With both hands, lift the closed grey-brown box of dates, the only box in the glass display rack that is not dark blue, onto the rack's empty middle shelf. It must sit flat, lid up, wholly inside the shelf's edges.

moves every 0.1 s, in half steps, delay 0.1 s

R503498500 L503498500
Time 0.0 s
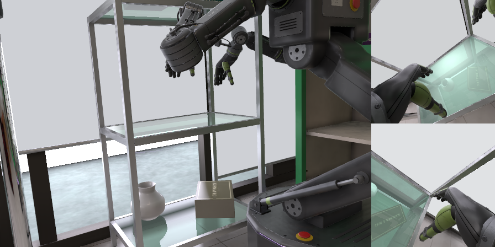C509 R544510600500600500451500587096t515488623i521606624m504606625r487607622l472604602e628485593 L499497536499600500550500413096t515512623i521394624m504394625r487393622l472396602e499483448

Lt505497501i501496499m500499500
Lt529479502i504484493m500489498r499496499
R500498500 Lt553446491i508470481m501475493r497484493l495495497
Lt548419470i511466473m501463484r494474487l489491494
Lt525428464i509478479m502467481r492469478l486486487
Lt501455475m501479482r493476479l487487486
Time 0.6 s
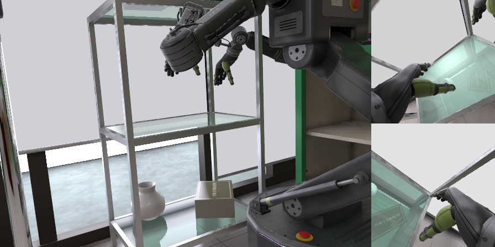C509 R544510600501600500451500587096t515488623i521606624m504606625r487607622l472604602e628485593 L499497536499600500550500413079t570461615i529367608m505367618r484376615l466391599e499483448

Lt498482487i502494493m501489487l490491489
Lt494491495i501495493r498495494
Ll496497494
Rt505503501i501504499m500501500 Lt497497499i500497496
Rt529521502i504514494m500511498r499504499
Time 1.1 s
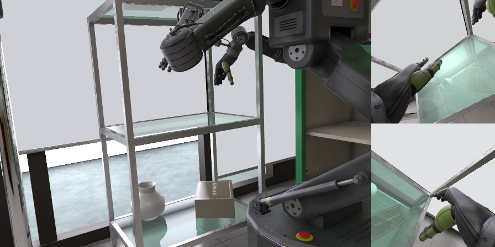C509 R544510600501600500451500587096t515488623i521606624m504606625r487607622l472604602e628485593 L499497536499600500550500413047t569413587i534357597m506346602r477352593l452378585e499483448

Rt553554491i508528483m501529491r497517493l495505497
Rt548581470i511533474m501538483r493526487l488512491
Rt525572464i508522480m502534478r492529480l486517484
Rt501545475m501520482r494519484l486514484
Rt498518487i502507492m501510489r496514485l490507489
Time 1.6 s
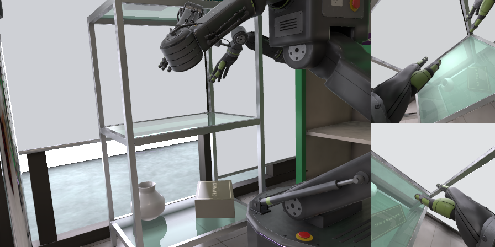C509 R544510600501600500451500587062t576566600i532638603m505647608r481634608l461616593e628485593 L499497536499600500550500413047t569412587i534355595m506346602r477352593l451378585e499483448

Rt495509494i502506492m500504495l494503495
Rt496505497i501503495m500498502r500501500l498500500 Li500500499m500498497r500501501l500498498
R505504503502498496500i500499501m500495506r501496505l500496504 L502498499i500503504m500502502r501505506l501501502
R511514507504494489500m500495506l501497504 L503502497
R517522512506490479500l500499501 L505504496500502497500r501504505
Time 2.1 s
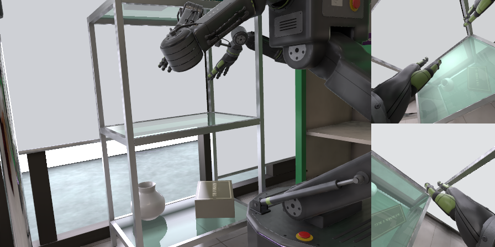C509 R544510600502600501450500587046t569587586i534641599m506654601r478645597l451622585e628485593 L499497536499600500550500413045t569412587i534357597m506348604r477354596l451378584e499483448

R522528518508488475500i501505494m500499501l499504495 L506504495i500501501m500499498l500501501
R526532522510486471500t499501500i500504495m500499502r500498502l499503496 L506506495499502496500r500501501l500501501
R530534524510486468500t497502499i500502498m500497503r500497503l500501498 L508508494499504496500i500497497m500494493r500499499l499498497
R532532526509486467500t495503499i500498502m500495505r500495505l500499501 L508510494t499499500i500500499m500495494r500501501l500500499
R533532527507486468500t495503499i500497503m500496504r500495505 L508508494500502497500t497498499i500502502m500497497r500503503l500501501
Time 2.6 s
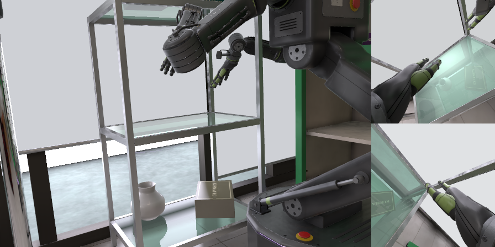C509 R551518606526596510441507581044t568588586i534644596m506650606r478641601l452620586e628483594 L500499535503600500548498412043t569412587i534358598m506351607r478358600l452380587e501484446

R537530529507486468500t495503499m500496504r501495505 L508508494499504496500i500504504m500501501r500505505l501503504
R539530532509486467500t504497501m500504495r500505495 L509510492499504496500i500502502m500502502r501506505l501505505
R541528534509488467500 L509510492499502496500t496497499i500500499m500502502r501505505l501504504
R541528534508490465500m500505495 L508510491499502496500t503502501i500494494m500499498r500495496l500498498
R544526534506490467500 L508510491499504496500r499494494
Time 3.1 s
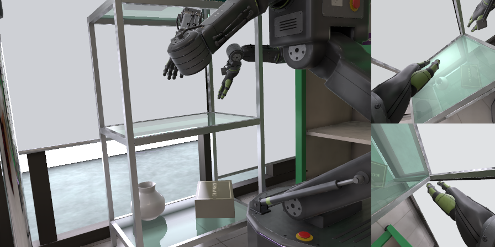C509 R563526615553582522436522574041t566589586i534641599m506649606r478641601l452619588e629481596 L502502533506600499546496411037t565410586i533364605m506351607r479364607l453384591e504485443

R545524536506488467500e502488509 L509510492500504497500
R549524538506490467500t501500500 L511510491500504497500i500499499r499498497
R549524538506490467500 L510510490501504494500r499496495
R552524538505490465500 L510512490
R553524539506490464500 L510514490499502496500i500501500
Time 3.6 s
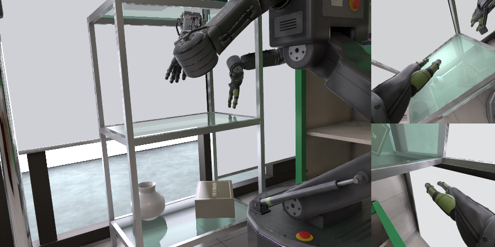C509 R576533625574559532439538569044t569588586i534641599m506651605r478643600l452619588e629479598 L504506530510599499542494409043t569412587i533359600m506349605r478360603l452381588e508487439

R556524540508492465500 L512514490499504496500
R557526538506492467500 L512514490501504494500r500497496
R558528536506490467500 L513516487501504494500
R559530534509490467500 L514518486501504494500
R561538530510488468500 L514518486501506494500
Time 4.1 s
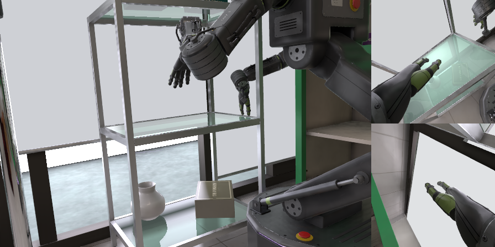C509 R592539636586529542449554567043t569588586i534641599m506651605r478643600l452619588e631480597 L507510527515599498539492408043t569412587i533360600m506349605r478360603l452381588e513489435

R560548526511484470500e511518491 L516520484501506494500
R555562514511480473500 L519524482501504494500
R550578498512474480500 L520524481501504494500
R542588479509470485500 L519522479502504496500
R533592465505468491500 L518522480502504496500
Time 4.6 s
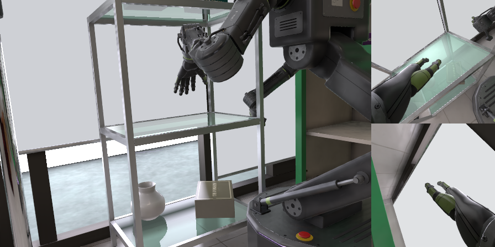C509 R607553642582500557454559566043t569588586i534641599m506651605r478643600l452619588e634488593 L512517522521598498534491406043t569412587i533360600m506349605r478360603l452381588e521490429

R524586454501464492500 L517522483502504496500
R520576445498464491500 L517518483503504497500
R516566440497466490500 L516516484
R512558439497466487500e524536463 L515516487503502500500
R509550436497466487500e531538459 L515514487
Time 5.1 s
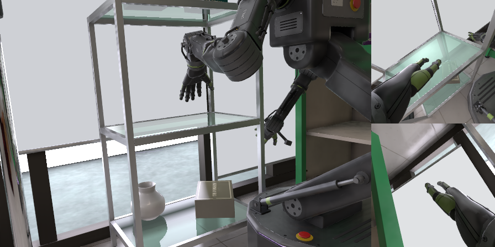C509 R613575630559492581441564549043t569588586i534641599m506651605r478643600l452619588e639500583 L516523517523597499530492405043t569412587i533360600m506349605r478360603l452381588e531490423

R508544431497466487500e531532462 L514512486503500500500
R504536427499466486500e528528464 L513512487503500500500
R502530423500466484500 L512512490503502500500
R501524422500468484500 L512512490503502500500
R497518417500468484500e522520467 L514514489
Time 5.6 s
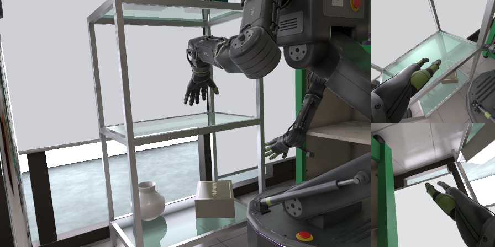C509 R613587611528487595438573528043t569588586i534641599m506651605r478643600l452619588e647508573 L520527514523597502529495404043t569412587i533360600m506349605r478360603l452381588e539489419

R496510413503468485500e525520464 L514514489502500499500
R496504410506466485500e526518463 L515512490503500500500
R494496407507466486500e523516465 L515512490
R491488401508468488500e523516465 L517514489
R484480402510468490500e526514466 L517514489502500499500
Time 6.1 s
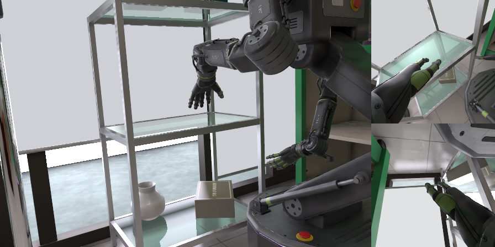C509 R610589586495482598443581512043t569588586i534641599m506651605r478643600l452619588e653513563 L524531510523597504529497404043t569412587i533360600m506349605r478360603l452381588e547487415

R475476407508466491500e521510472 L518514488
R466472411504466492500e518506480 L518516488
R456468417502466493500e511502488 L518516488501500502500
R445466424501466494500e497500500 L517516489
R439464429497464497500e495498504 L517514489
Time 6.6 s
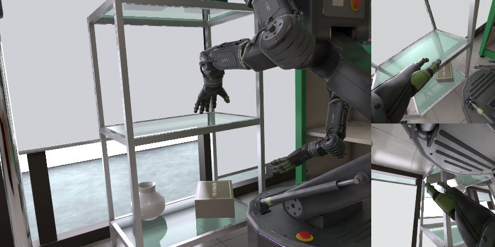C509 R601582560462479590448586499043t569588586i534641599m506651605r478643600l452619588e658516557 L529535506523597506529499404043t569412587i533360600m506349605r478360603l452381588e555485412

R434458438497464500500e496496508 L518514490
R430454443499464498500e487494519 L518512490
R428450447498462501500e481494524 L515512490
R429448452498462501500e489492522 L515512490
R434444454500464503500e488490523 L515512493
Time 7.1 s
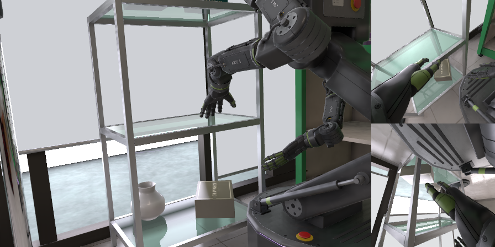C509 R581571541434481572454586480043t569588586i534641599m506651605r478643600l452619588e655515560 L533539503523597506529499404043t569412587i533360600m506349605r478360603l452381588e561482411

R436440454499464506500 L515510493
R440436456501464507500 L513508494497498500500
R447434458502462509500e483486530 L513508494
R453432458502462509500e489486527 L512508495
R459430459503464510500 L511508494
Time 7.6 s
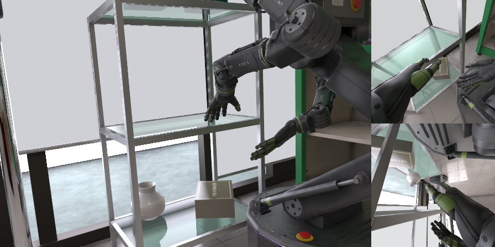C509 R563554527414477546459584465043t569588586i534641599m506651605r478643600l452619588e650511568 L537542501523597505529498404043t569412587i533360600m506349605r478360603l452381588e566480410

R464430460503466510500e486486524 L509506495
R470432460503466510500e492486522 L510506497
R481440467503472510500 L510506497
R488456476502478509500 L506504498
R494474487501486504500
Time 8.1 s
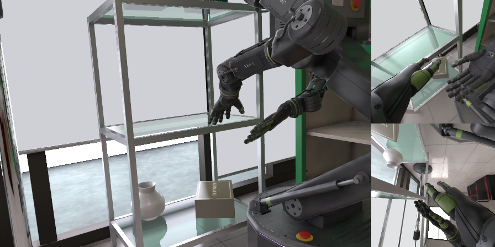C509 R554536514406468516465582455043t569588586i534641599m506651605r478643600l452619588e647507574 L540545499523597505529498404043t569412587i533360600m506349605r478360603l452381588e568479409

L501500502
R500498500
hold
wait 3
R501498504 L500496503
hold
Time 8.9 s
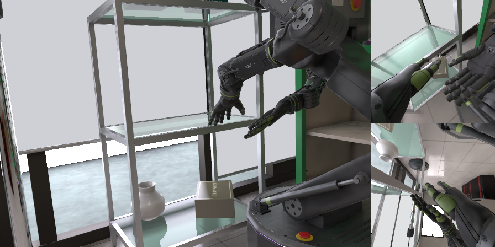C509 R553532512406467510466582453043t569588586i534641599m506651605r478643600l452619588e645506576 L540545499523597505529498404043t569412587i533360600m506349605r478360603l452381588e569478409

hold
hold
R501502502 L501502502
R501510502e499512498 L501510502e510514502
R500520500e497524500 L501520502e510526502
R500530500e497534500 L500530503e503532500
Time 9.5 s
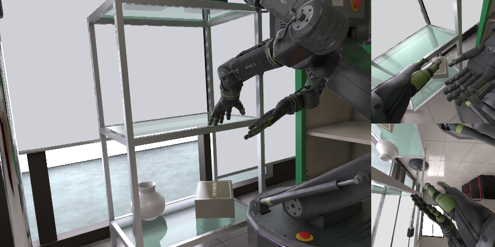C509 R553533513406467510466582453043t569588586i534641599m506651605r478643600l452619588e645507576 L540546499523597505529498404043t569412587i533360600m506349605r478360603l452381588e569480410

R500538503e499538498 L500538500e499536498
R500548503e502544496 L500546500e500542500
R501552502e503546495 L501550502e501544502
R501546502e500544497 L500546503e500542500
R501538502e500542500 L500540503e500540500
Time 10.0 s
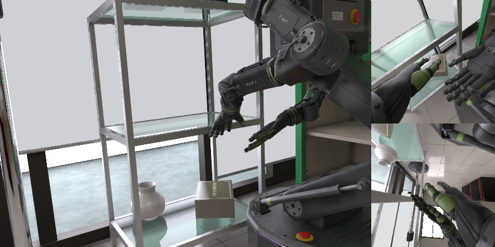C509 R553545512406467510466582453043t569588586i534641599m506651605r478643600l452619588e645518576 L540558499523597505529498404043t569412587i533360600m506349605r478360603l452381588e570491410

R500538503e500542500 L500538503e502538499
R500540503e499542498 L501538502e502538499
R500538500e499542498 L501538502e502538499
R500538500e499540498 L501538502e502538499
R501536502e500540500 L500536500e502538499
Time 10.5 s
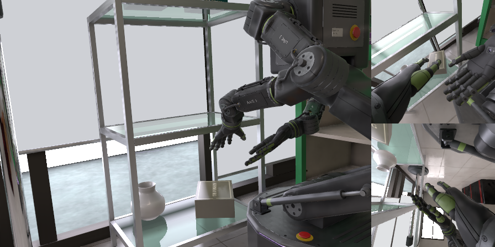C509 R553557512406467510466582454043t569588586i534641599m506651605r478643600l452619588e645529576 L540569499523597505529498404043t569412587i533360600m506349605r478360603l452381588e570502410

R501538502e500542500 L498538501e502540499
R500540503e500542500 L500540503e500540500
R500540503e499542498 L501540502e500538500
R500540500e499542498 L501540502e502538499
R500540500e499542498 L500540500e502538499
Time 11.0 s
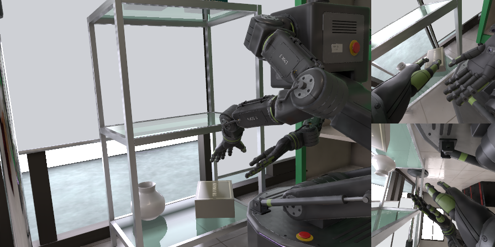C509 R553568513406467510466582453043t569588586i534641599m506651605r478643600l452619588e645540576 L540581499523597505529498404043t569412587i533360600m506349605r478360603l452381588e570514410

R501540502e499542498 L498540501e500538500
R501538502e500540500 L500538503e500538500
R501536502e500540500 L501536502e502538499
R500536503e500540500 L501536502e502538499
R500534503e498538501 L500532500e500536497
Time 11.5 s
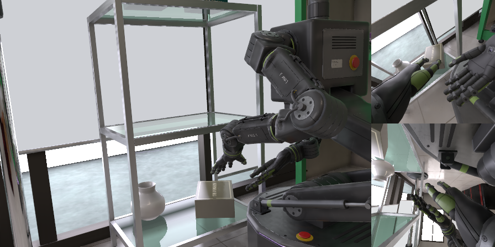C509 R553579512406467510466582453043t569588586i534641599m506651605r478643600l452619588e645552576 L540592499523597505529498404043t569412587i533360600m506349605r478360603l452381588e570525410

R500526500e497536503 L500524500e500532497
R500514500e498522501 L500514500e500520497
Le502506499
hold
hold
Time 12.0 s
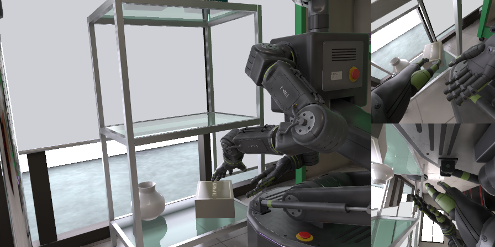C509 R553585513406467510466582453043t569588586i534641599m506651605r478643600l452619588e645559577 L540597499523597505529498404043t569412587i533360600m506349605r478360603l452381588e570532410

L502512522498498501500
R501502502 L504524543
R501502502502498499500 L505536563498496504500
R500502500 L508546576498494507500e500570557
R500502503 L509550583498492510500e483562555
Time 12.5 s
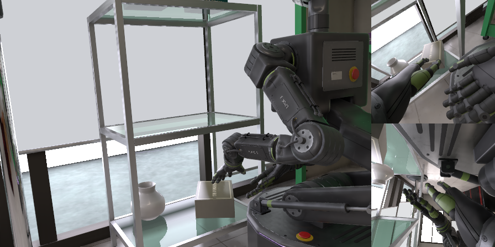C509 R553585513406467509467582454043t569588586i534641599m506651605r478643600l452619588e645558577 L541604509521598504532497405043t569412587i533360600m506349605r478360603l452381588e572542417

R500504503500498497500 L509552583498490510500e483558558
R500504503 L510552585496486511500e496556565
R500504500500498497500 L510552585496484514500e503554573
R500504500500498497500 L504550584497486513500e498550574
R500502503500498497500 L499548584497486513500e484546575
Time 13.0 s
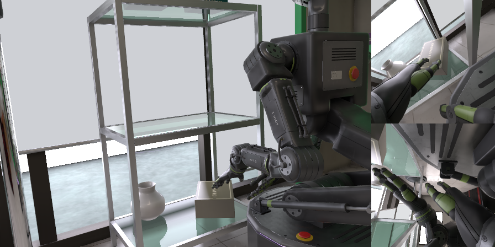C509 R553586513405469508469583454043t569588586i534641599m506651605r478643600l452619588e644558577 L543619532510599503543498410043t569412587i533360600m506349605r478360603l452381588e569559435

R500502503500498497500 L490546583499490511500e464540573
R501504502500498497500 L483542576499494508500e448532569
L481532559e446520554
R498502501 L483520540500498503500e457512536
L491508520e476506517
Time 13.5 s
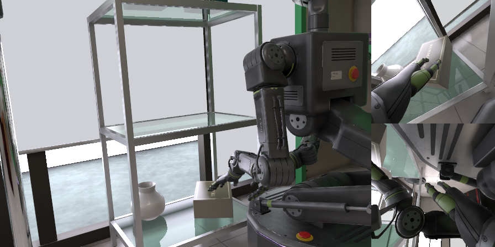C509 R553587513404471506472584454043t569588586i534641599m506651605r478643600l452619588e644557578 L539630553502600502550500413043t569412587i533360600m506349605r478360603l452381588e557569456

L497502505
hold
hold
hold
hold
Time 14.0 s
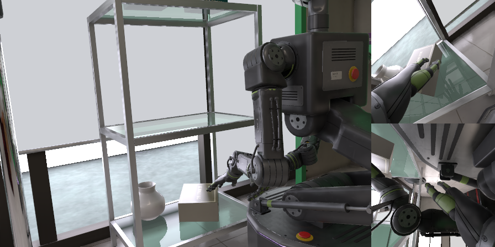C509 R553587513404471506472584454043t569588586i534641599m506651605r478643600l452619588e644557578 L539631553502600502550500413043t569412587i533360600m506349605r478360603l452381588e556569456

L500500500
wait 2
L477500503
L452500508
L442506511
L449512511
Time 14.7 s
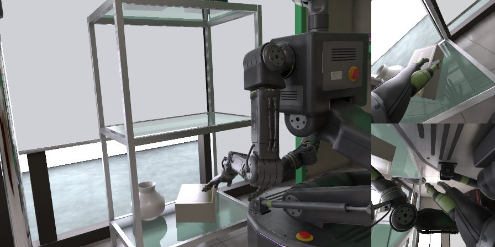C509 R553587513404471506472584454043t569588586i534641599m506651605r478643600l452619588e644557578 L532631554502600502550501413043t569412587i533360600m506349605r478360603l452381588e552569457

L469520507
L490528503
L500534500
L503534497m500500501
L509534485m500502503r500497496
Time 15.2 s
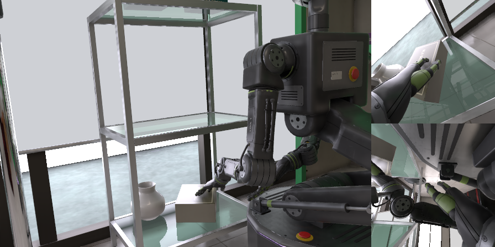C509 R553587513405471506471584454043t569588586i534641599m506651605r478643600l452619588e644557578 L526637556501600504550503413044t569412587i533360600m506347602r478358601l452381588e548570460

L515532475495504497500
L519526464492506494500m499506507r500500499
L526522456491506492500i500502503m500509510
L525520458489506493500i500503505m500511512r500503502
L522514464i500504505m500513514r500504503
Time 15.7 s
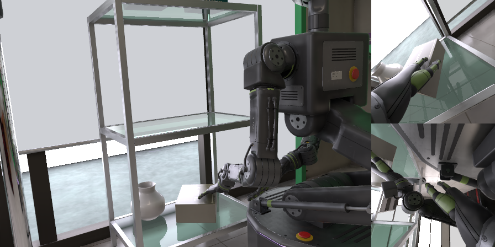C509 R553587513405471506471584454043t569588586i534641599m506651605r478643600l452619588e644557578 L529639551500600507546506412048t569412587i533356596m505342597r478353595l452381588e550568455

L517494473i500505506m501514515r500504503
L509474482i501503503m501515516r500503502
L505464491m500513513r500500498
L503462497i500498498m500510509
L500474500i500496496m500503502r500497497
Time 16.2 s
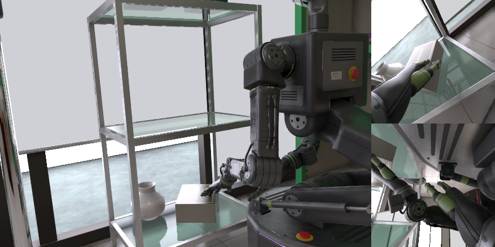C509 R553588513404471506472584454043t569588586i534641599m506651605r478643600l452619588e644557578 L532633546502600503546502411037t569412587i534363604m506357613r478359602l452381588e550567450

Lm500493494
Li500499499m500491492r500499498
Lm500493493r500501501
R498498501502498499500 L498498504i500502501m500507506r500502502l500504504
R490498500506498498500 L484490516i499508507m500516513r501513511l502509508
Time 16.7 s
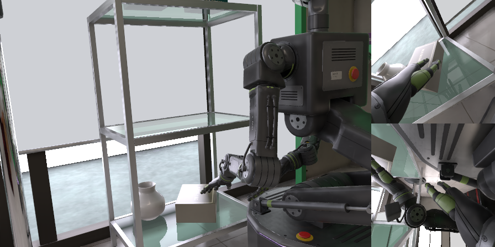C509 R553588513404471506472584454043t569588586i534641599m506651605r478643600l452619588e644557578 L531631546503600502546500411042t569412587i534359600m506351607r478358600l452381588e548566450

R480498501512498498500e487498497 L467480529502498499500i498510509m500517513r501512510l502509508
R474498500516496497500e489502493 L452474542504494499500i498515511m500508505r502515511l503511508
R473500502517496496500e488502495 L443470550504492499500i499506504m500504502l501505503
R470500504519496495500e482500497 L438472554505488496500i500502501m500499500r500501501l500501500
R468500505521494493500e477496498 L436476555506484495500i500502501m500502501r500501500l500501500
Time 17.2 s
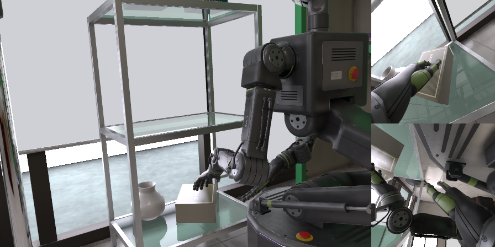C509 R547588513404474499476590465043t569588586i534641599m506651605r478643600l452619588e641557578 L520624557504600505550502413026t569412587i531374612m506368620r480376615l455394599e542568457

R467500507522494492500e473494499 L436482555508480491500i499504503r500502501l501503502
R468502508522496492500e466488502 L439488552510474490500m500501500
R469504510522496492500e467488501 L446498544510470487500
R473504512522496492500e473490499 L454504535509470485500
R476504512521498491500e468488503 L460506527507470484500
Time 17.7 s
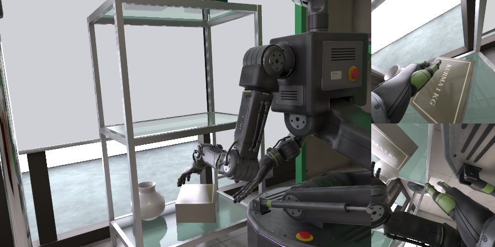C509 R537589515402483489484598486043t569588586i534641599m506651605r478643600l452619588e632554578 L503622571513598516571502429024t569412587i531377614m506369620r480377615l456397600e538569474

R477506513521498491500 L465508524506472479500
R480510516522498489500 L470512520502476475500
R480510519522500489500e473484502 L473510517498478473500
R482510520520500489500e486494496 L479510512496482470500
R487512521518500488500e485492497 L482512510497484468500
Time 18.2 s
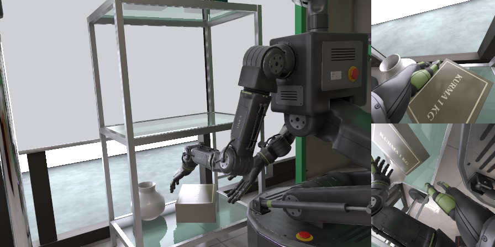C509 R532592519401494486493600504043t569588586i534641599m506651605r478643600l452619588e624550578 L496624576530593522583486446024t569412587i531377614m506369620r480377615l456397600e536569483

R489514525518502488500e477488501 L485514507496488467500
R490516526521502488500e485494497 L489512506496490467500
R496518529520504486500e498504494 L491512505495490468500
R497518531517506486500e505510491 L495514504495492468500
R499520534517506486500e507512489 L500512503496494473500
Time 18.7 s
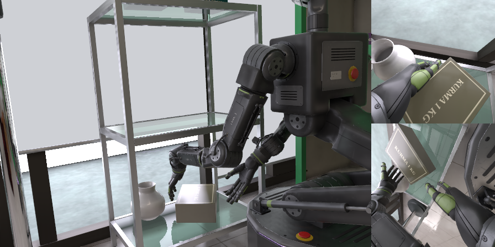C509 R529597526401509488506597523043t569588586i534641599m506651605r478643600l452619588e621549578 L494628578556580523579457456024t569412587i531377614m506369620r480377615l456397600e530565493

R502522534517506486500e508514488 L503510500496496480500
R504526536519506485500e510516487 L516508497
R503526539520508486500e503510487 L527502496
R505528540518508488500e504510486 L532500489500500500500
R502530540518508490500e509516482 L531500485
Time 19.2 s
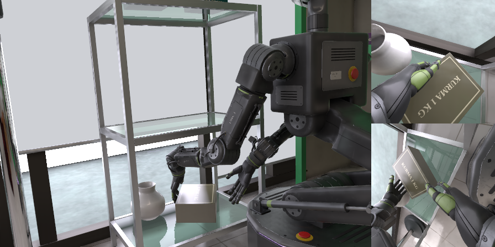C509 R530605537403524497521590538043t569588586i534641599m506651605r478643600l452619588e623553575 L498630578564573524574447459024t569412587i531376614m506369620r480377615l456395599e528564497

R502532540519508492500e512522477 L533500478i500503501
R502532540519508495500e512522474 L534500475499502498500
R502536540519506498500e512520474 L531500477i500505503
R499538540517506502500e516522472 L523500481i500506504
R499536534514504504500e512520474 L507504484i500507504
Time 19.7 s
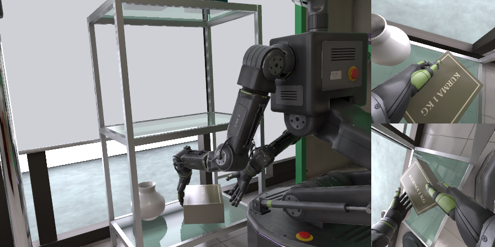C509 R530615548404528508528581552043t569588586i534641599m506651605r478643600l452619588e626558569 L505630572565573523574447459026t569412587i531374612m506369620r480377615l456396600e534567489

R497530528511504507500e511516475 L490508488i499508505
R498526525509502508500e513518471 L478506492i499507504
R500522518508502509500e514518473 L476500499
R502514512e509510482 L484498503i499500500
L494498502i500497498
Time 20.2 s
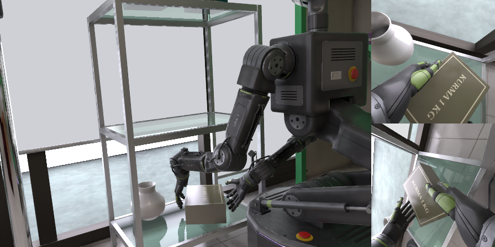C509 R530622555403521513524577559043t569588586i534641599m506651605r478643600l452619588e629563561 L501631570565572523574447458022t569412587i531382616m506369620r480377615l456396600e532567488

Li500496498
hold
hold
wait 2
R499498498
hold
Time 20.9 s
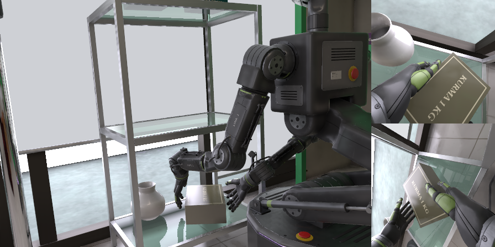C509 R530622555403521513524577559043t569588586i534641599m506651605r478643600l452619588e630563561 L501631571565572523574447459024t569412587i531378614m506369620r480377615l456396600e532567489

R500498500
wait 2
R494502508505492496500e500502500 L514500504498494501500
R487504516508486491500e500502500 L525500508497486500500
R483504514508488491500e495500497 L530500509497488500500e514506489
R479500509506492495500e488498492 L528498506498492501500e502502483
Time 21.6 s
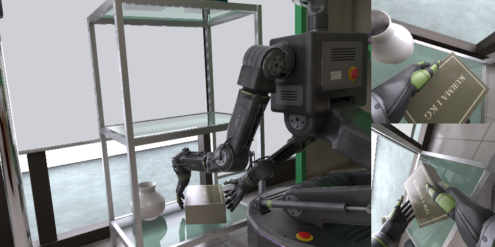C509 R528623557403524508524574562043t569588586i534641599m506651605r478643600l452619588e630563561 L503632571564573525576446463024t569412587i531378614m506369620r480377615l456396600e534568488

R471496506503496497500e482500484 L527500501e504504483
R463492505i500498503e473496483 L533502499499498498500
R460488502i501495506m501496504 L536502499i500505503m500501501
R460486502i501492509m501494507 L537502501i501508504m500503502r501503502l500506503
R466486499m502491510r500497503 L533504502i501511506m500505503r501505503l501508505
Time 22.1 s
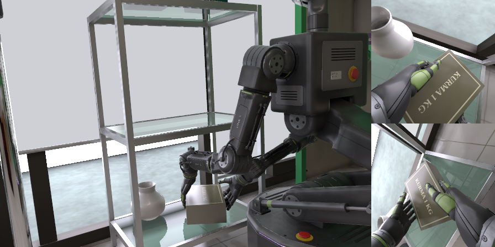C509 R523624558405530509529571565050t569588586i533648591m504657597r478645597l452619588e625563557 L508631572561575528579448467029t569412587i530370610m505366618r480373613l455391597e536569485

Ri502488514m502489512r500496505 L530502502i501514508m500507504r501507504l501510505
R475478492i502486516m502488514r500494506 L530494502i501516509m500508505r501508504l501511506
R475468489i502484517m502486515r500494507 L528486500i501517510m501509505r501508505l501511506
R475458485500484516500i502482519m503485516r501493508 L527478496501500492500i502518510m501509505r502508504l502511506
R474452480500482516500i502481520m503484517r501493508 L528472490501498492500i502519510m501509505r502508504l502511506
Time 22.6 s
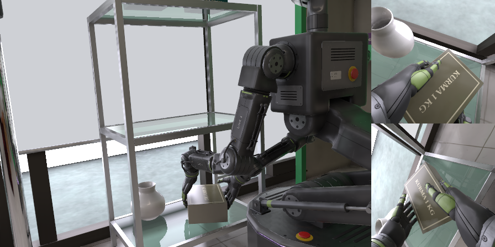C509 R522623559406533511532570563050t569588586i532648591m504657597r477645596l452619588e624562557 L509630571560575528580449468029t569412587i530371610m505366619r479375614l455393598e537569483

R474456478501482517500i503479520m504483517 L531476487499498493500i502520510r502508504l502512506
R473460476501480517500i503479520m504483517r502493507 L530482489501498492500i502521510m501509505
R471468480i503478520m504483517 L532492495i502521510r502507504l502512506
Ri503477520m505483516r502494506 Li502522510m502508504r502507504
Ri503476519m505482516 L533502506501504492500i502522510m502508504
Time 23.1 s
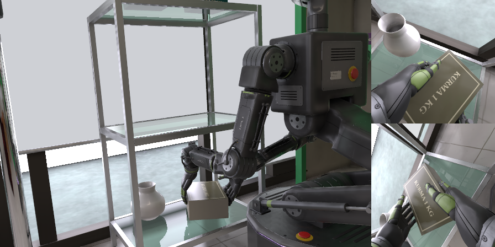C509 R524618556406533507530571564047t569588586i532645595m504654602r477642600l452619588e626562560 L508624567558576531581449472026t569412587i530374612m505369621r480377615l455395599e538569478

Ri503476520 Li502523510
Ri502476519m504482515r501496504 Ll502511505
Ri502476519r501497503 Li501524510r502506503
R463472486r501498502 L537500504i501524510
R463464474502478519500i502475519 L535492492502500490500i501525510
R463456458501472520500r501499501 L532484473502494490500i501526510
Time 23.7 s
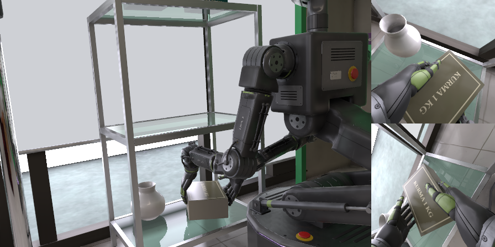C509 R524618556406534508531570564044t569588586i533643597m505651604r478640602l452619588e626562559 L507624567557576531582450472025t569412587i531375612m506370621r480378616l456396600e538569478

R465458441500466518500i502474519m504483515 L531484449501486489500r502505503
R466460424500458518500i502474520r500500501 L528488433501480489500i501527510
R464464415498454520500 L526492424502478490500m501506503l502511505
R463468411497452521500i502474520r500499500 L522494423502476490500i501527510
R459470409497450521500i502473520r500499500 L516496422502474490500i501528510r501504502
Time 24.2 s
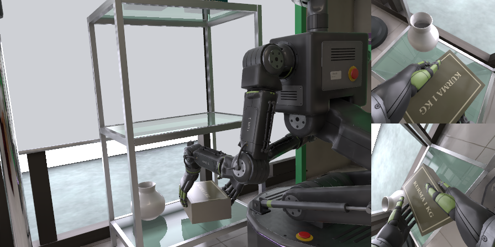C509 R524614543406533491519571568045t569588586i534643597m506652604r478641602l452619588e627562561 L505620551550576541586451488024t569412587i531376613m506371621r480378616l456396600e545570463

R456470409498450520500i501472520m504482515r500500499e479492499 L512496426504474492500m501505503
R454470409495450519500i501472521e481498487 L508496428504476492500i501528511r501503502l502510505e540484444
R452470407494450518500r500501500e473492489 L507496430504476492500i500529511m500504502e519476435
R451468406492452519500r500501499e457480501 L505494431504476492500r501503501e519474438
R454466403491452520500e447470508 L505490434502476493500i500530511r501503501l502510504e532478453
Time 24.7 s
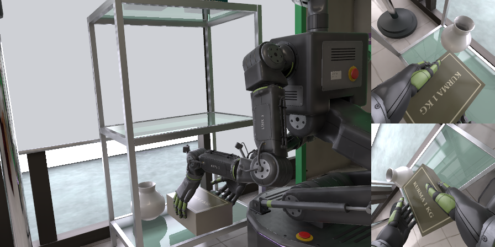C509 R520613524412532465498571570044t569588586i534642599m506651605r478642600l452619588e625561560 L500619526536577553586451513024t569412587i531376613m506371622r480378617l456397601e555565445

R466460401488452520500e452470508 L512484436501478494500i500531511r501502501e542478463
R476454401484456518500i501473519e461474506 L520476437499480496500m500503502r501501501l502509503e533470452
R484448399480458519500i501473519e468480503 L527470439496482495500i500531511r501501500l502508503e524462444
R492442398477462519500i501473519 L533466442493486495500i500532511m500503501e528462452
R500438399476464517500 L538462445492488496500m500503501l501507503e534464459
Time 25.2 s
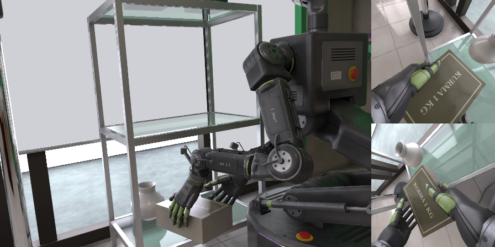C509 R518608507422527443479575563043t569588586i534640600m506650605r478642600l452619588e616556562 L497614503520580556581454536024t569412587i531376613m506371622r481379616l456398601e563557431

R504436401474466519500m504484513 L541460449490490498500i500533511m500502501r499500500e526456456
R507434404472468520500 L543458452489490496500e519450454
R511432403471468518500 L544456453488492495500r500499500l501506503e524452460
R512432407470470517500m504485513 L544460459491494495500m500501501r500499500e530460470
R513434415471474518500i500474518 L542464466491496495500m500501500
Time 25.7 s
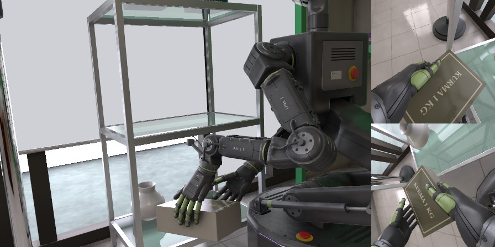C509 R523598490431515429469582548043t569588586i534640600m506651605r478642600l452619588e615555563 L503603482511589545575463555024t569412587i531376613m506371622r480378616l456398600e571544419

R509440426476476517500 L538470480493500495500l501506503
R504448435478478518500 L532480492498502494500
R495458450 L524492507502502493500
Ri500475518m503485513
R488466463486484517500 L516502523505506493500m500500501l501506503
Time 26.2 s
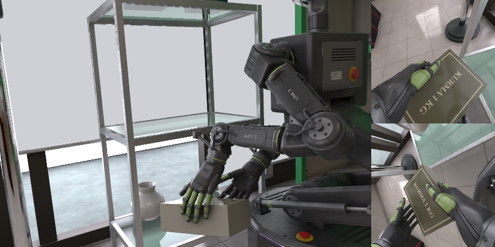C509 R528591480435507424466586537043t569588586i534640600m506651605r478642600l452619588e615555563 L508596471508593537572469562024t569412587i532376613m506371621r480378616l456397600e577537415

hold
Li499534511
L515504521508506494500m500501500l501505503
R491466461 L511508517512510490500
R494464458487486516500 L507512512516514484500m499500500
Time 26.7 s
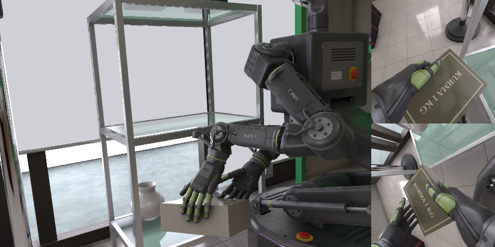C509 R528591480435507424466586537043t569588586i533640600m506651605r478642600l452619588e615555563 L508596471508593537572469562024t569412587i532376613m506370622r480378616l456397600e577537415

R496466457 L503516510520516481500m499500500
R494466458487486516500i501476517 L501518507522518479500e477484485
R494466461 L504516507519516482500i498533511e485494494
R494470464490486516500 L506510511517514486500m501499500e492500499
Ri501479515 L511504517512510490500l501506502
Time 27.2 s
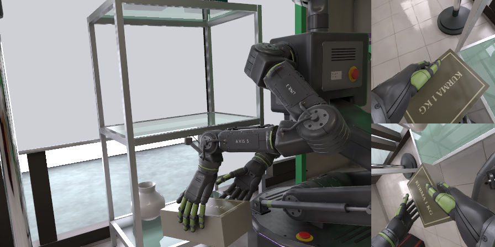C509 R529589478435508424467587537042t569588586i533638602m506651605r478642600l452619588e615556562 L506600468523586546573453550024t569412587i532376613m505370621r480378616l456396600e573532411

R489474470 L512500518
Ri502481513
Ri502482513 Li497533511
Ri502483513m504486512
R488472473i502484512 L516496520
R488468473487488516500i502484512e500496487 L516490520e500494503
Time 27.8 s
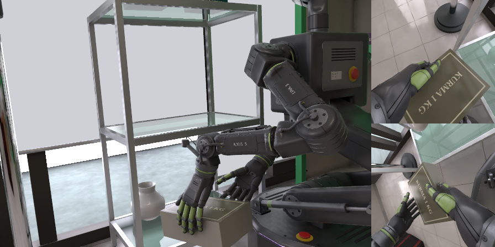C509 R530589477435508424467586538042t569588586i533638603m506651605r478642600l452619588e615556562 L506600468526583548573450547025t569412587i532376613m506369621r480378616l456396600e572532410

R488460473i502485512e501488486 L515482521l501505503e500486503
R487454475i502485511e498480488 L515476521e500480503
R487448475i502486511e497474490 L515472519e498474501
R487442475e497468490 L515466519e500468500
R488436473i503486511e497464490 L515458519e500462500
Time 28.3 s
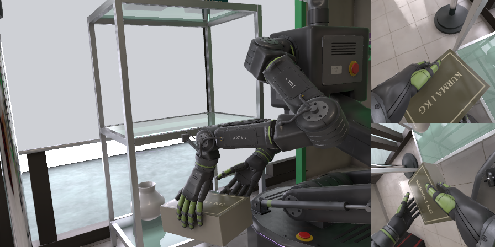C509 R530584477435508424467586538043t569588586i533639602m506652604r478642600l452619588e615551561 L506595468527583548573450547025t569412587i531376613m506369621r480378616l455396600e572527411

R488432473i503487510e494460492 L514454520l502505503e500460500
R488426473e492458494 L514448520e499458498
R487428475i503488510e495458494 L515450521e499458498
R488432476i503488510e496460493 L516456520e500460500
R488436476m504484514e496462493 L515460519e501462502
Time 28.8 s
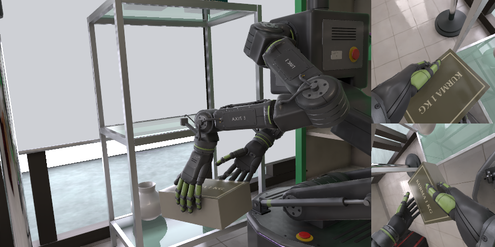C509 R530571477435508424467586538043t569588586i533640601m506652604r478642600l452619588e615540561 L506582468526583548573450547025t569412587i531376613m506369621r480378616l456396600e572516410

R488438476m504483515e496462493 L515460519e500462500
R488436476i503487510e495462491 L515458519e500462500
R488438476m504482516e497462490 L515460519i497533511e500462500
R488436476i503488510e497462490 L515460519e500462500
R488438476e497462490 L515460519e498462501
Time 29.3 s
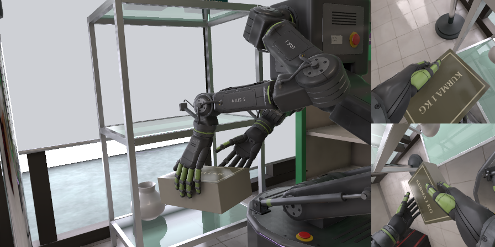C509 R530560477435508424467586538044t569588586i533640600m506653603r478642600l452619588e615529562 L506571468527583548573450547025t569412587i531376613m506369621r480378616l456396600e572505410

R488436476m504481517e495462491 L514458520e498462501
R488436476e495462491 L514458520e498462501
R488438476m504480518e498462491 L515460519l502505502e500462500
R488440476m503479518e498462491 L515462519e501462502
R488434476m503478518e498460491 L515458519e500460500
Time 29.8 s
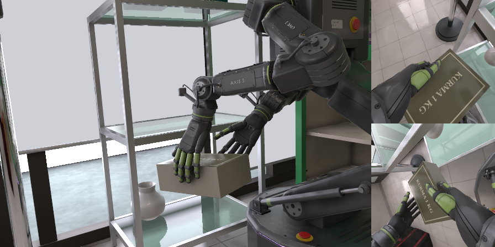C509 R530549477436508424467587537045t569588586i534641599m506654602r478642600l452619588e615517562 L506560468527583548573450547025t569412587i531376613m506369621r480378616l456397600e572494410

R488434476e498460491 L515456519e498460501
R488436476m504478518e498462491 L516458520e498462501
R488438476e498464491 L516462520e498464501
R488436476m504478518e498464491 L515462521e498464501
R488436476i503489509e498462491 L514460520e498462501
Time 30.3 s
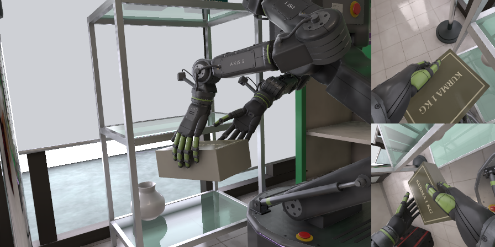C509 R530538477435508424467587538043t569588586i533640600m506652603r478642600l452619588e615506562 L506549468526583548573450547025t569412587i531376613m506369621r480378616l456396600e572483410

R488434476e498460491 L515458519e500460500
R488434476e497462490 L515458519l501504502e500460500
R488436476i503490509m504477518e497462490 L516460520e500462500
R488436476e497462490 L516458520e500462500
R488436476e497462490 L515458519e498462501
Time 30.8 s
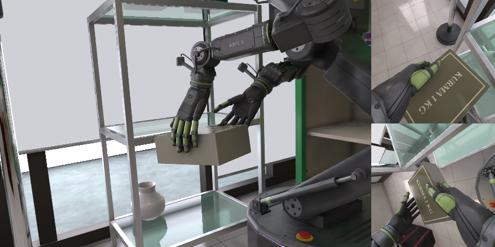C509 R530527477436508424467587538043t569588586i533640600m506652603r478642600l452619588e615495562 L506538468527583548573450547025t569412587i531376613m506369621r480378616l456396600e572471410

R488434476m504477519e497462490 L515458519l501505503e498462501
R488434476i503491508e497462490 L516458520e498462501
R488436476e497462490 L515460521e498462501
R488434476m504476519e497462490 L516458520e498460501
R488434476i503490508e497462490 L515458519e500460500
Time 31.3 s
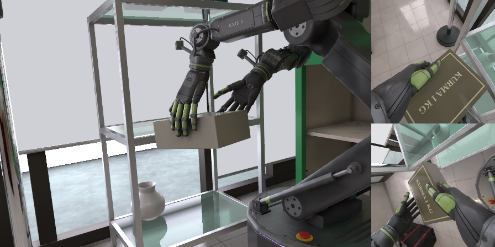C509 R530516477436508424467587538044t569588586i533641600m506653603r478642600l452619588e615484562 L506527468527583548573450547025t569412587i531376613m506369621r480378616l455396600e572460410

R488436476m504475520e497462490 L515460519e498462501
R488436476e497462490 L516460520l502505503e498462501
R488436476m504475519e498462491 L516458520e498462501
R488436476i503491507e498462491 L515460519e498462501
R487436477i503492507e497462490 L515462519e498462501
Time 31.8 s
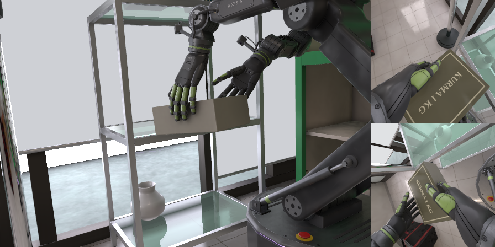C509 R530505477436508424467587538043t569588586i533640600m506652604r478642600l452619588e615473562 L506515468527583548573450547025t569412587i531376613m506369621r480378616l456396600e572449410

R487436477m504475519e497462490 L516460520e498462501
R488434476i504493506e498462491 L516458520e498462501
R488438476e498464488 L516462520e500464503
R488444476i504493506e500466487 L516468520e500466503
R488450476e501470486 L516474520e498470504
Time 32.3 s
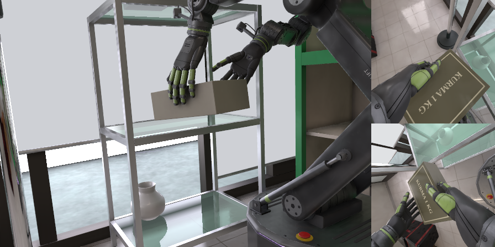C509 R530494477436509424467587538043t569588586i533640600m505652604r478642600l452619588e615461562 L506505468527584548573450547025t569412587i531376613m506369621r480378616l456396600e572438410

R488456476e500480487 L516480520i497533511e500480503
R488462476i504494506e500490490 L516488520e498490501
Rm504474520 L516494520l502506502
hold
Ll502505502
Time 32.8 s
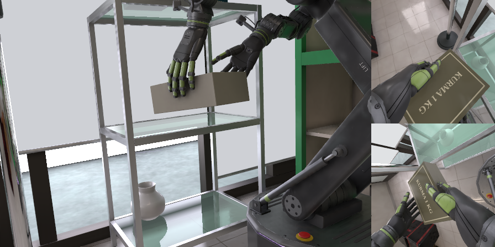C509 R530489477436509424467586538044t569588586i534641600m505652604r478642600l452619588e615456561 L506500468527583548573450547025t569412587i531376613m506369621r480378616l456396600e572432411

Ri503494505
Rm505473521
L515498521
R491480486490492516500m505472521 L516502536507508496500l502504503e503520513
R492486499493500516500i503493506 L519508554507514496500e504540527
R491492515496508517500m505471521e536528481 L521516576509520498500e493546529
R492498525496512517500m505471521e546534478 L522520590510524500500
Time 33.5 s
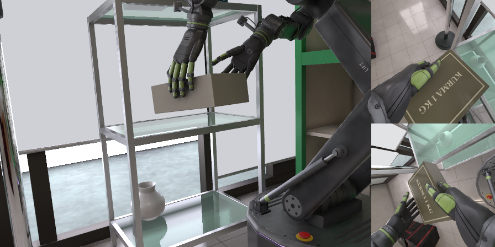C509 R530491479433510427468586540044t569588586i534641599m505652603r478642600l452619588e618457561 L506501471528583548575450544025t569412587i531376613m506369621r480378616l456396600e573436413

R490502532498514517500m505471521e550534472 L524522602512528498500
R485502535500516516500e546528470 L524524607510530497500
R480502539500518516500m505471521e537522472 L526524611512530495500l501506503
R479502543501518517500e536520468 L528522609512530495500
R476500546501518517500e527516470 L528522609512530495500
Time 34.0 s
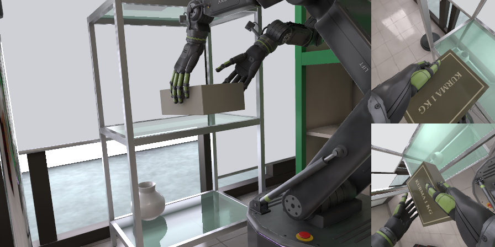C509 R531498494418517446481582554044t569588586i534641599m505652604r478642600l452619588e631465555 L507507494536582546584450524025t569412587i531376613m506369621r480377616l456395600e563448421

R470502548503516516500e513510479 L530522610512530495500l502506503
R467500551503516516500e501504489 L529522608511528494500
R463498553503516516500i503492508e495500494 L530520610511530494500
R459496557503514516500e486496501 L531518607509530492500l503507503
R457494561503514516500e476490512 L531516607509528492500i498533511l503507504
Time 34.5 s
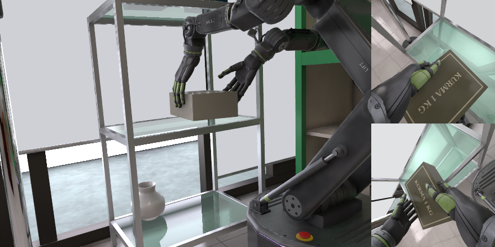C509 R530505513407524472500577564045t569588586i534642597m505652604r478642600l452619588e636469549 L508513519545579541587451500025t569412587i531376613m506369621r480377616l455395599e551459435

R452488565503512516500i503490510e471488516 L529514605509528492500
R449484567503510513500i503489510m506471522e473490514 L529510605508526491500l503508504
R447480572501508514500i503488511e472488520 L528504604505524491500
R447474574501506517500e463476543 L527498605504522492500
R446470576500502516500i503486513e461470553 L523496603502520493500r499500500
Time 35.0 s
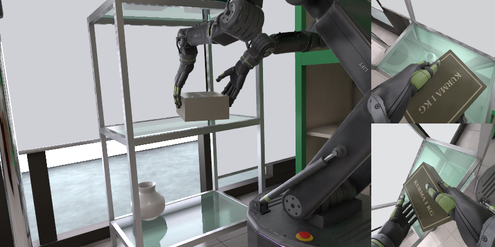C509 R525509535404529497520573565046t569588586i534644596m505653602r478642600l452619588e632467551 L507516545553578534585451481025t569412587i531376613m506369621r480377615l456395599e538466455

R443472578500500516500e465470552 L523498600501520492500l503508505
R446488567501496517500i503485514m505469523e466470546 L524514586501518492500i499533511r500501500l503509505
R451502553501494517500i503484514e470476530 L527530571501514492500r500501500
R457508533i503484515 L531536547501512492500
R460508512502486519500i503483515m505469523 L534536526
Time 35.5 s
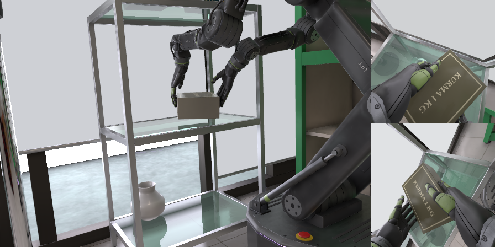C509 R520512557405531510530573561046t569588586i534644596m506653603r478642600l452619588e624461560 L504518568556578527582451472025t569412587i531376613m506369621r480377615l456395599e530467478

R463504499502486519500i503483516 L539534512
R465500492i503482516 L539530507501506492500l502509505
R467492491i502481516m505469522 L539520507
Ll502510505
Lm500501500r501501501
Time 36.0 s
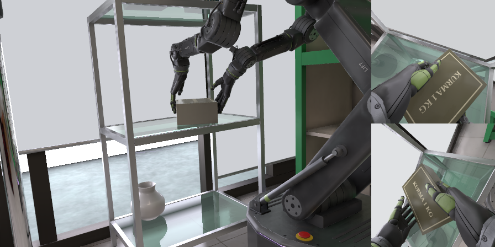C509 R519518560406531512532572561043t569588586i538640599m509650606r478642600l452619588e622461558 L503525572556579526582451471026t569412587i531374612m506369621r480377615l456395600e530467483

Rm501473519 L542506504
Ri498489510m500479516r499503497l499502497 Li501526511m499492494r499492495l501503501
R471482490498484517500i498494506m500484513r499506494l499504494 L537504504502506490500i503515507m499481485r497478482l498491494
R478486492499488514500i498495505m499486512 L527502501502504493500i505505503m500476478l495484486
R487490497500494510500i497496504m499488511 L514500501500502497500i505504503r498485484l495485485
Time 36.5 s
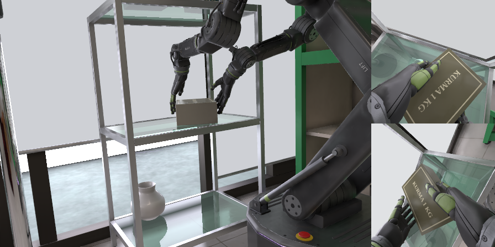C509 R519518560406532512533572561042t569588586i537640600m509650606r477647595l451621586e622461558 L504525572557578526582451470035t569412587i532370609m505355610r478361604l454388595e530467483

R497494500499496506500i497497503m499490509 L500498500500502500500i505504502r499494492l497490487
R510496497498498504500i498499501m500493507 L486496499500502500500i504501500r500497496
R528494493500498503500i498502499m500496504 L475494495i503498498l500499499
R551486477i500506494m500498501 L463490484501502502500i501490491
R571476457i501506493m499508492 L461488468i498487488
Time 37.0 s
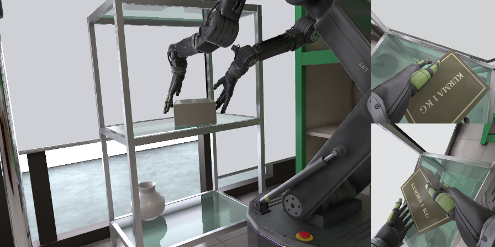C509 R525517558406533513534572561040t569588586i533641599m507643613r477648594l451621585e627463559 L498525570556579526582451470043t569412587i538364604m506343598r477352593l451376582e528466483

R575464441i501505494m499513487 L465486448i497490489
R570458434500500503500m499511488 L474482433
R557462443 L480476416i499498497
R541470456m500503496 L485472403
R526482471 L492472398
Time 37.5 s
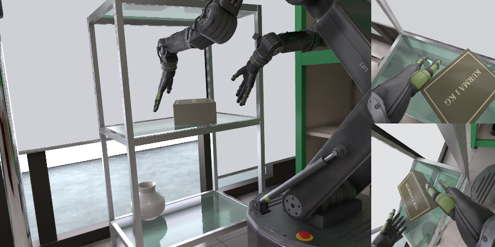C509 R541509544406532512533572561048t569588586i534646593m506656599r477648594l451621585e638466559 L491520553556579526582452470048t569412587i535355593m506343598r477352593l451376582e525464470

R514488486 L496474400
R509494492 L497478417
L499484442
L500490469
hold
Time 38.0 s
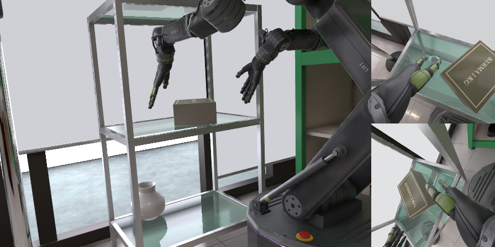C509 R543507540406532512532572561049t569588586i534646593m506657597r477648594l451622585e641467558 L490515531556579526582452470049t569412587i535354593m506343598r477352593l451376582e527459449

hold
hold
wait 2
R503498500
L501498502500498500500
hold
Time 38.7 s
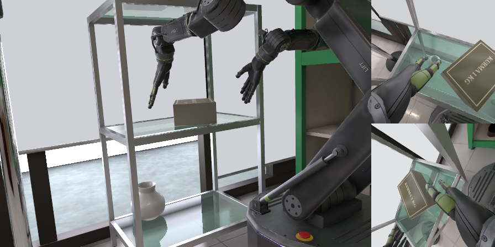C509 R543507540406532512532572561049t569588586i534646593m506657597r477648594l451622585e641467558 L490515531556579526582451470049t569412587i535354593m506343598r477352593l451376582e527459448

hold
hold
hold
hold
hold
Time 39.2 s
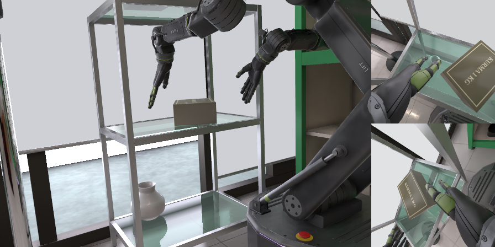C509 R544507540406532512532572561049t569588586i534646593m506657597r477648594l451622585e641467558 L490515531556579526582451471049t569412587i535354593m506343598r477352593l451376582e527459448

hold
hold
hold
hold
hold
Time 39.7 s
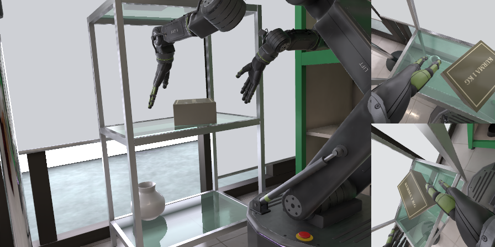C509 R544507540406532512532572561049t569588586i534646593m506657597r477648594l451622585e641467558 L490515531556579526582451471049t569412587i535354593m506343598r477352593l451376582e527459448

done
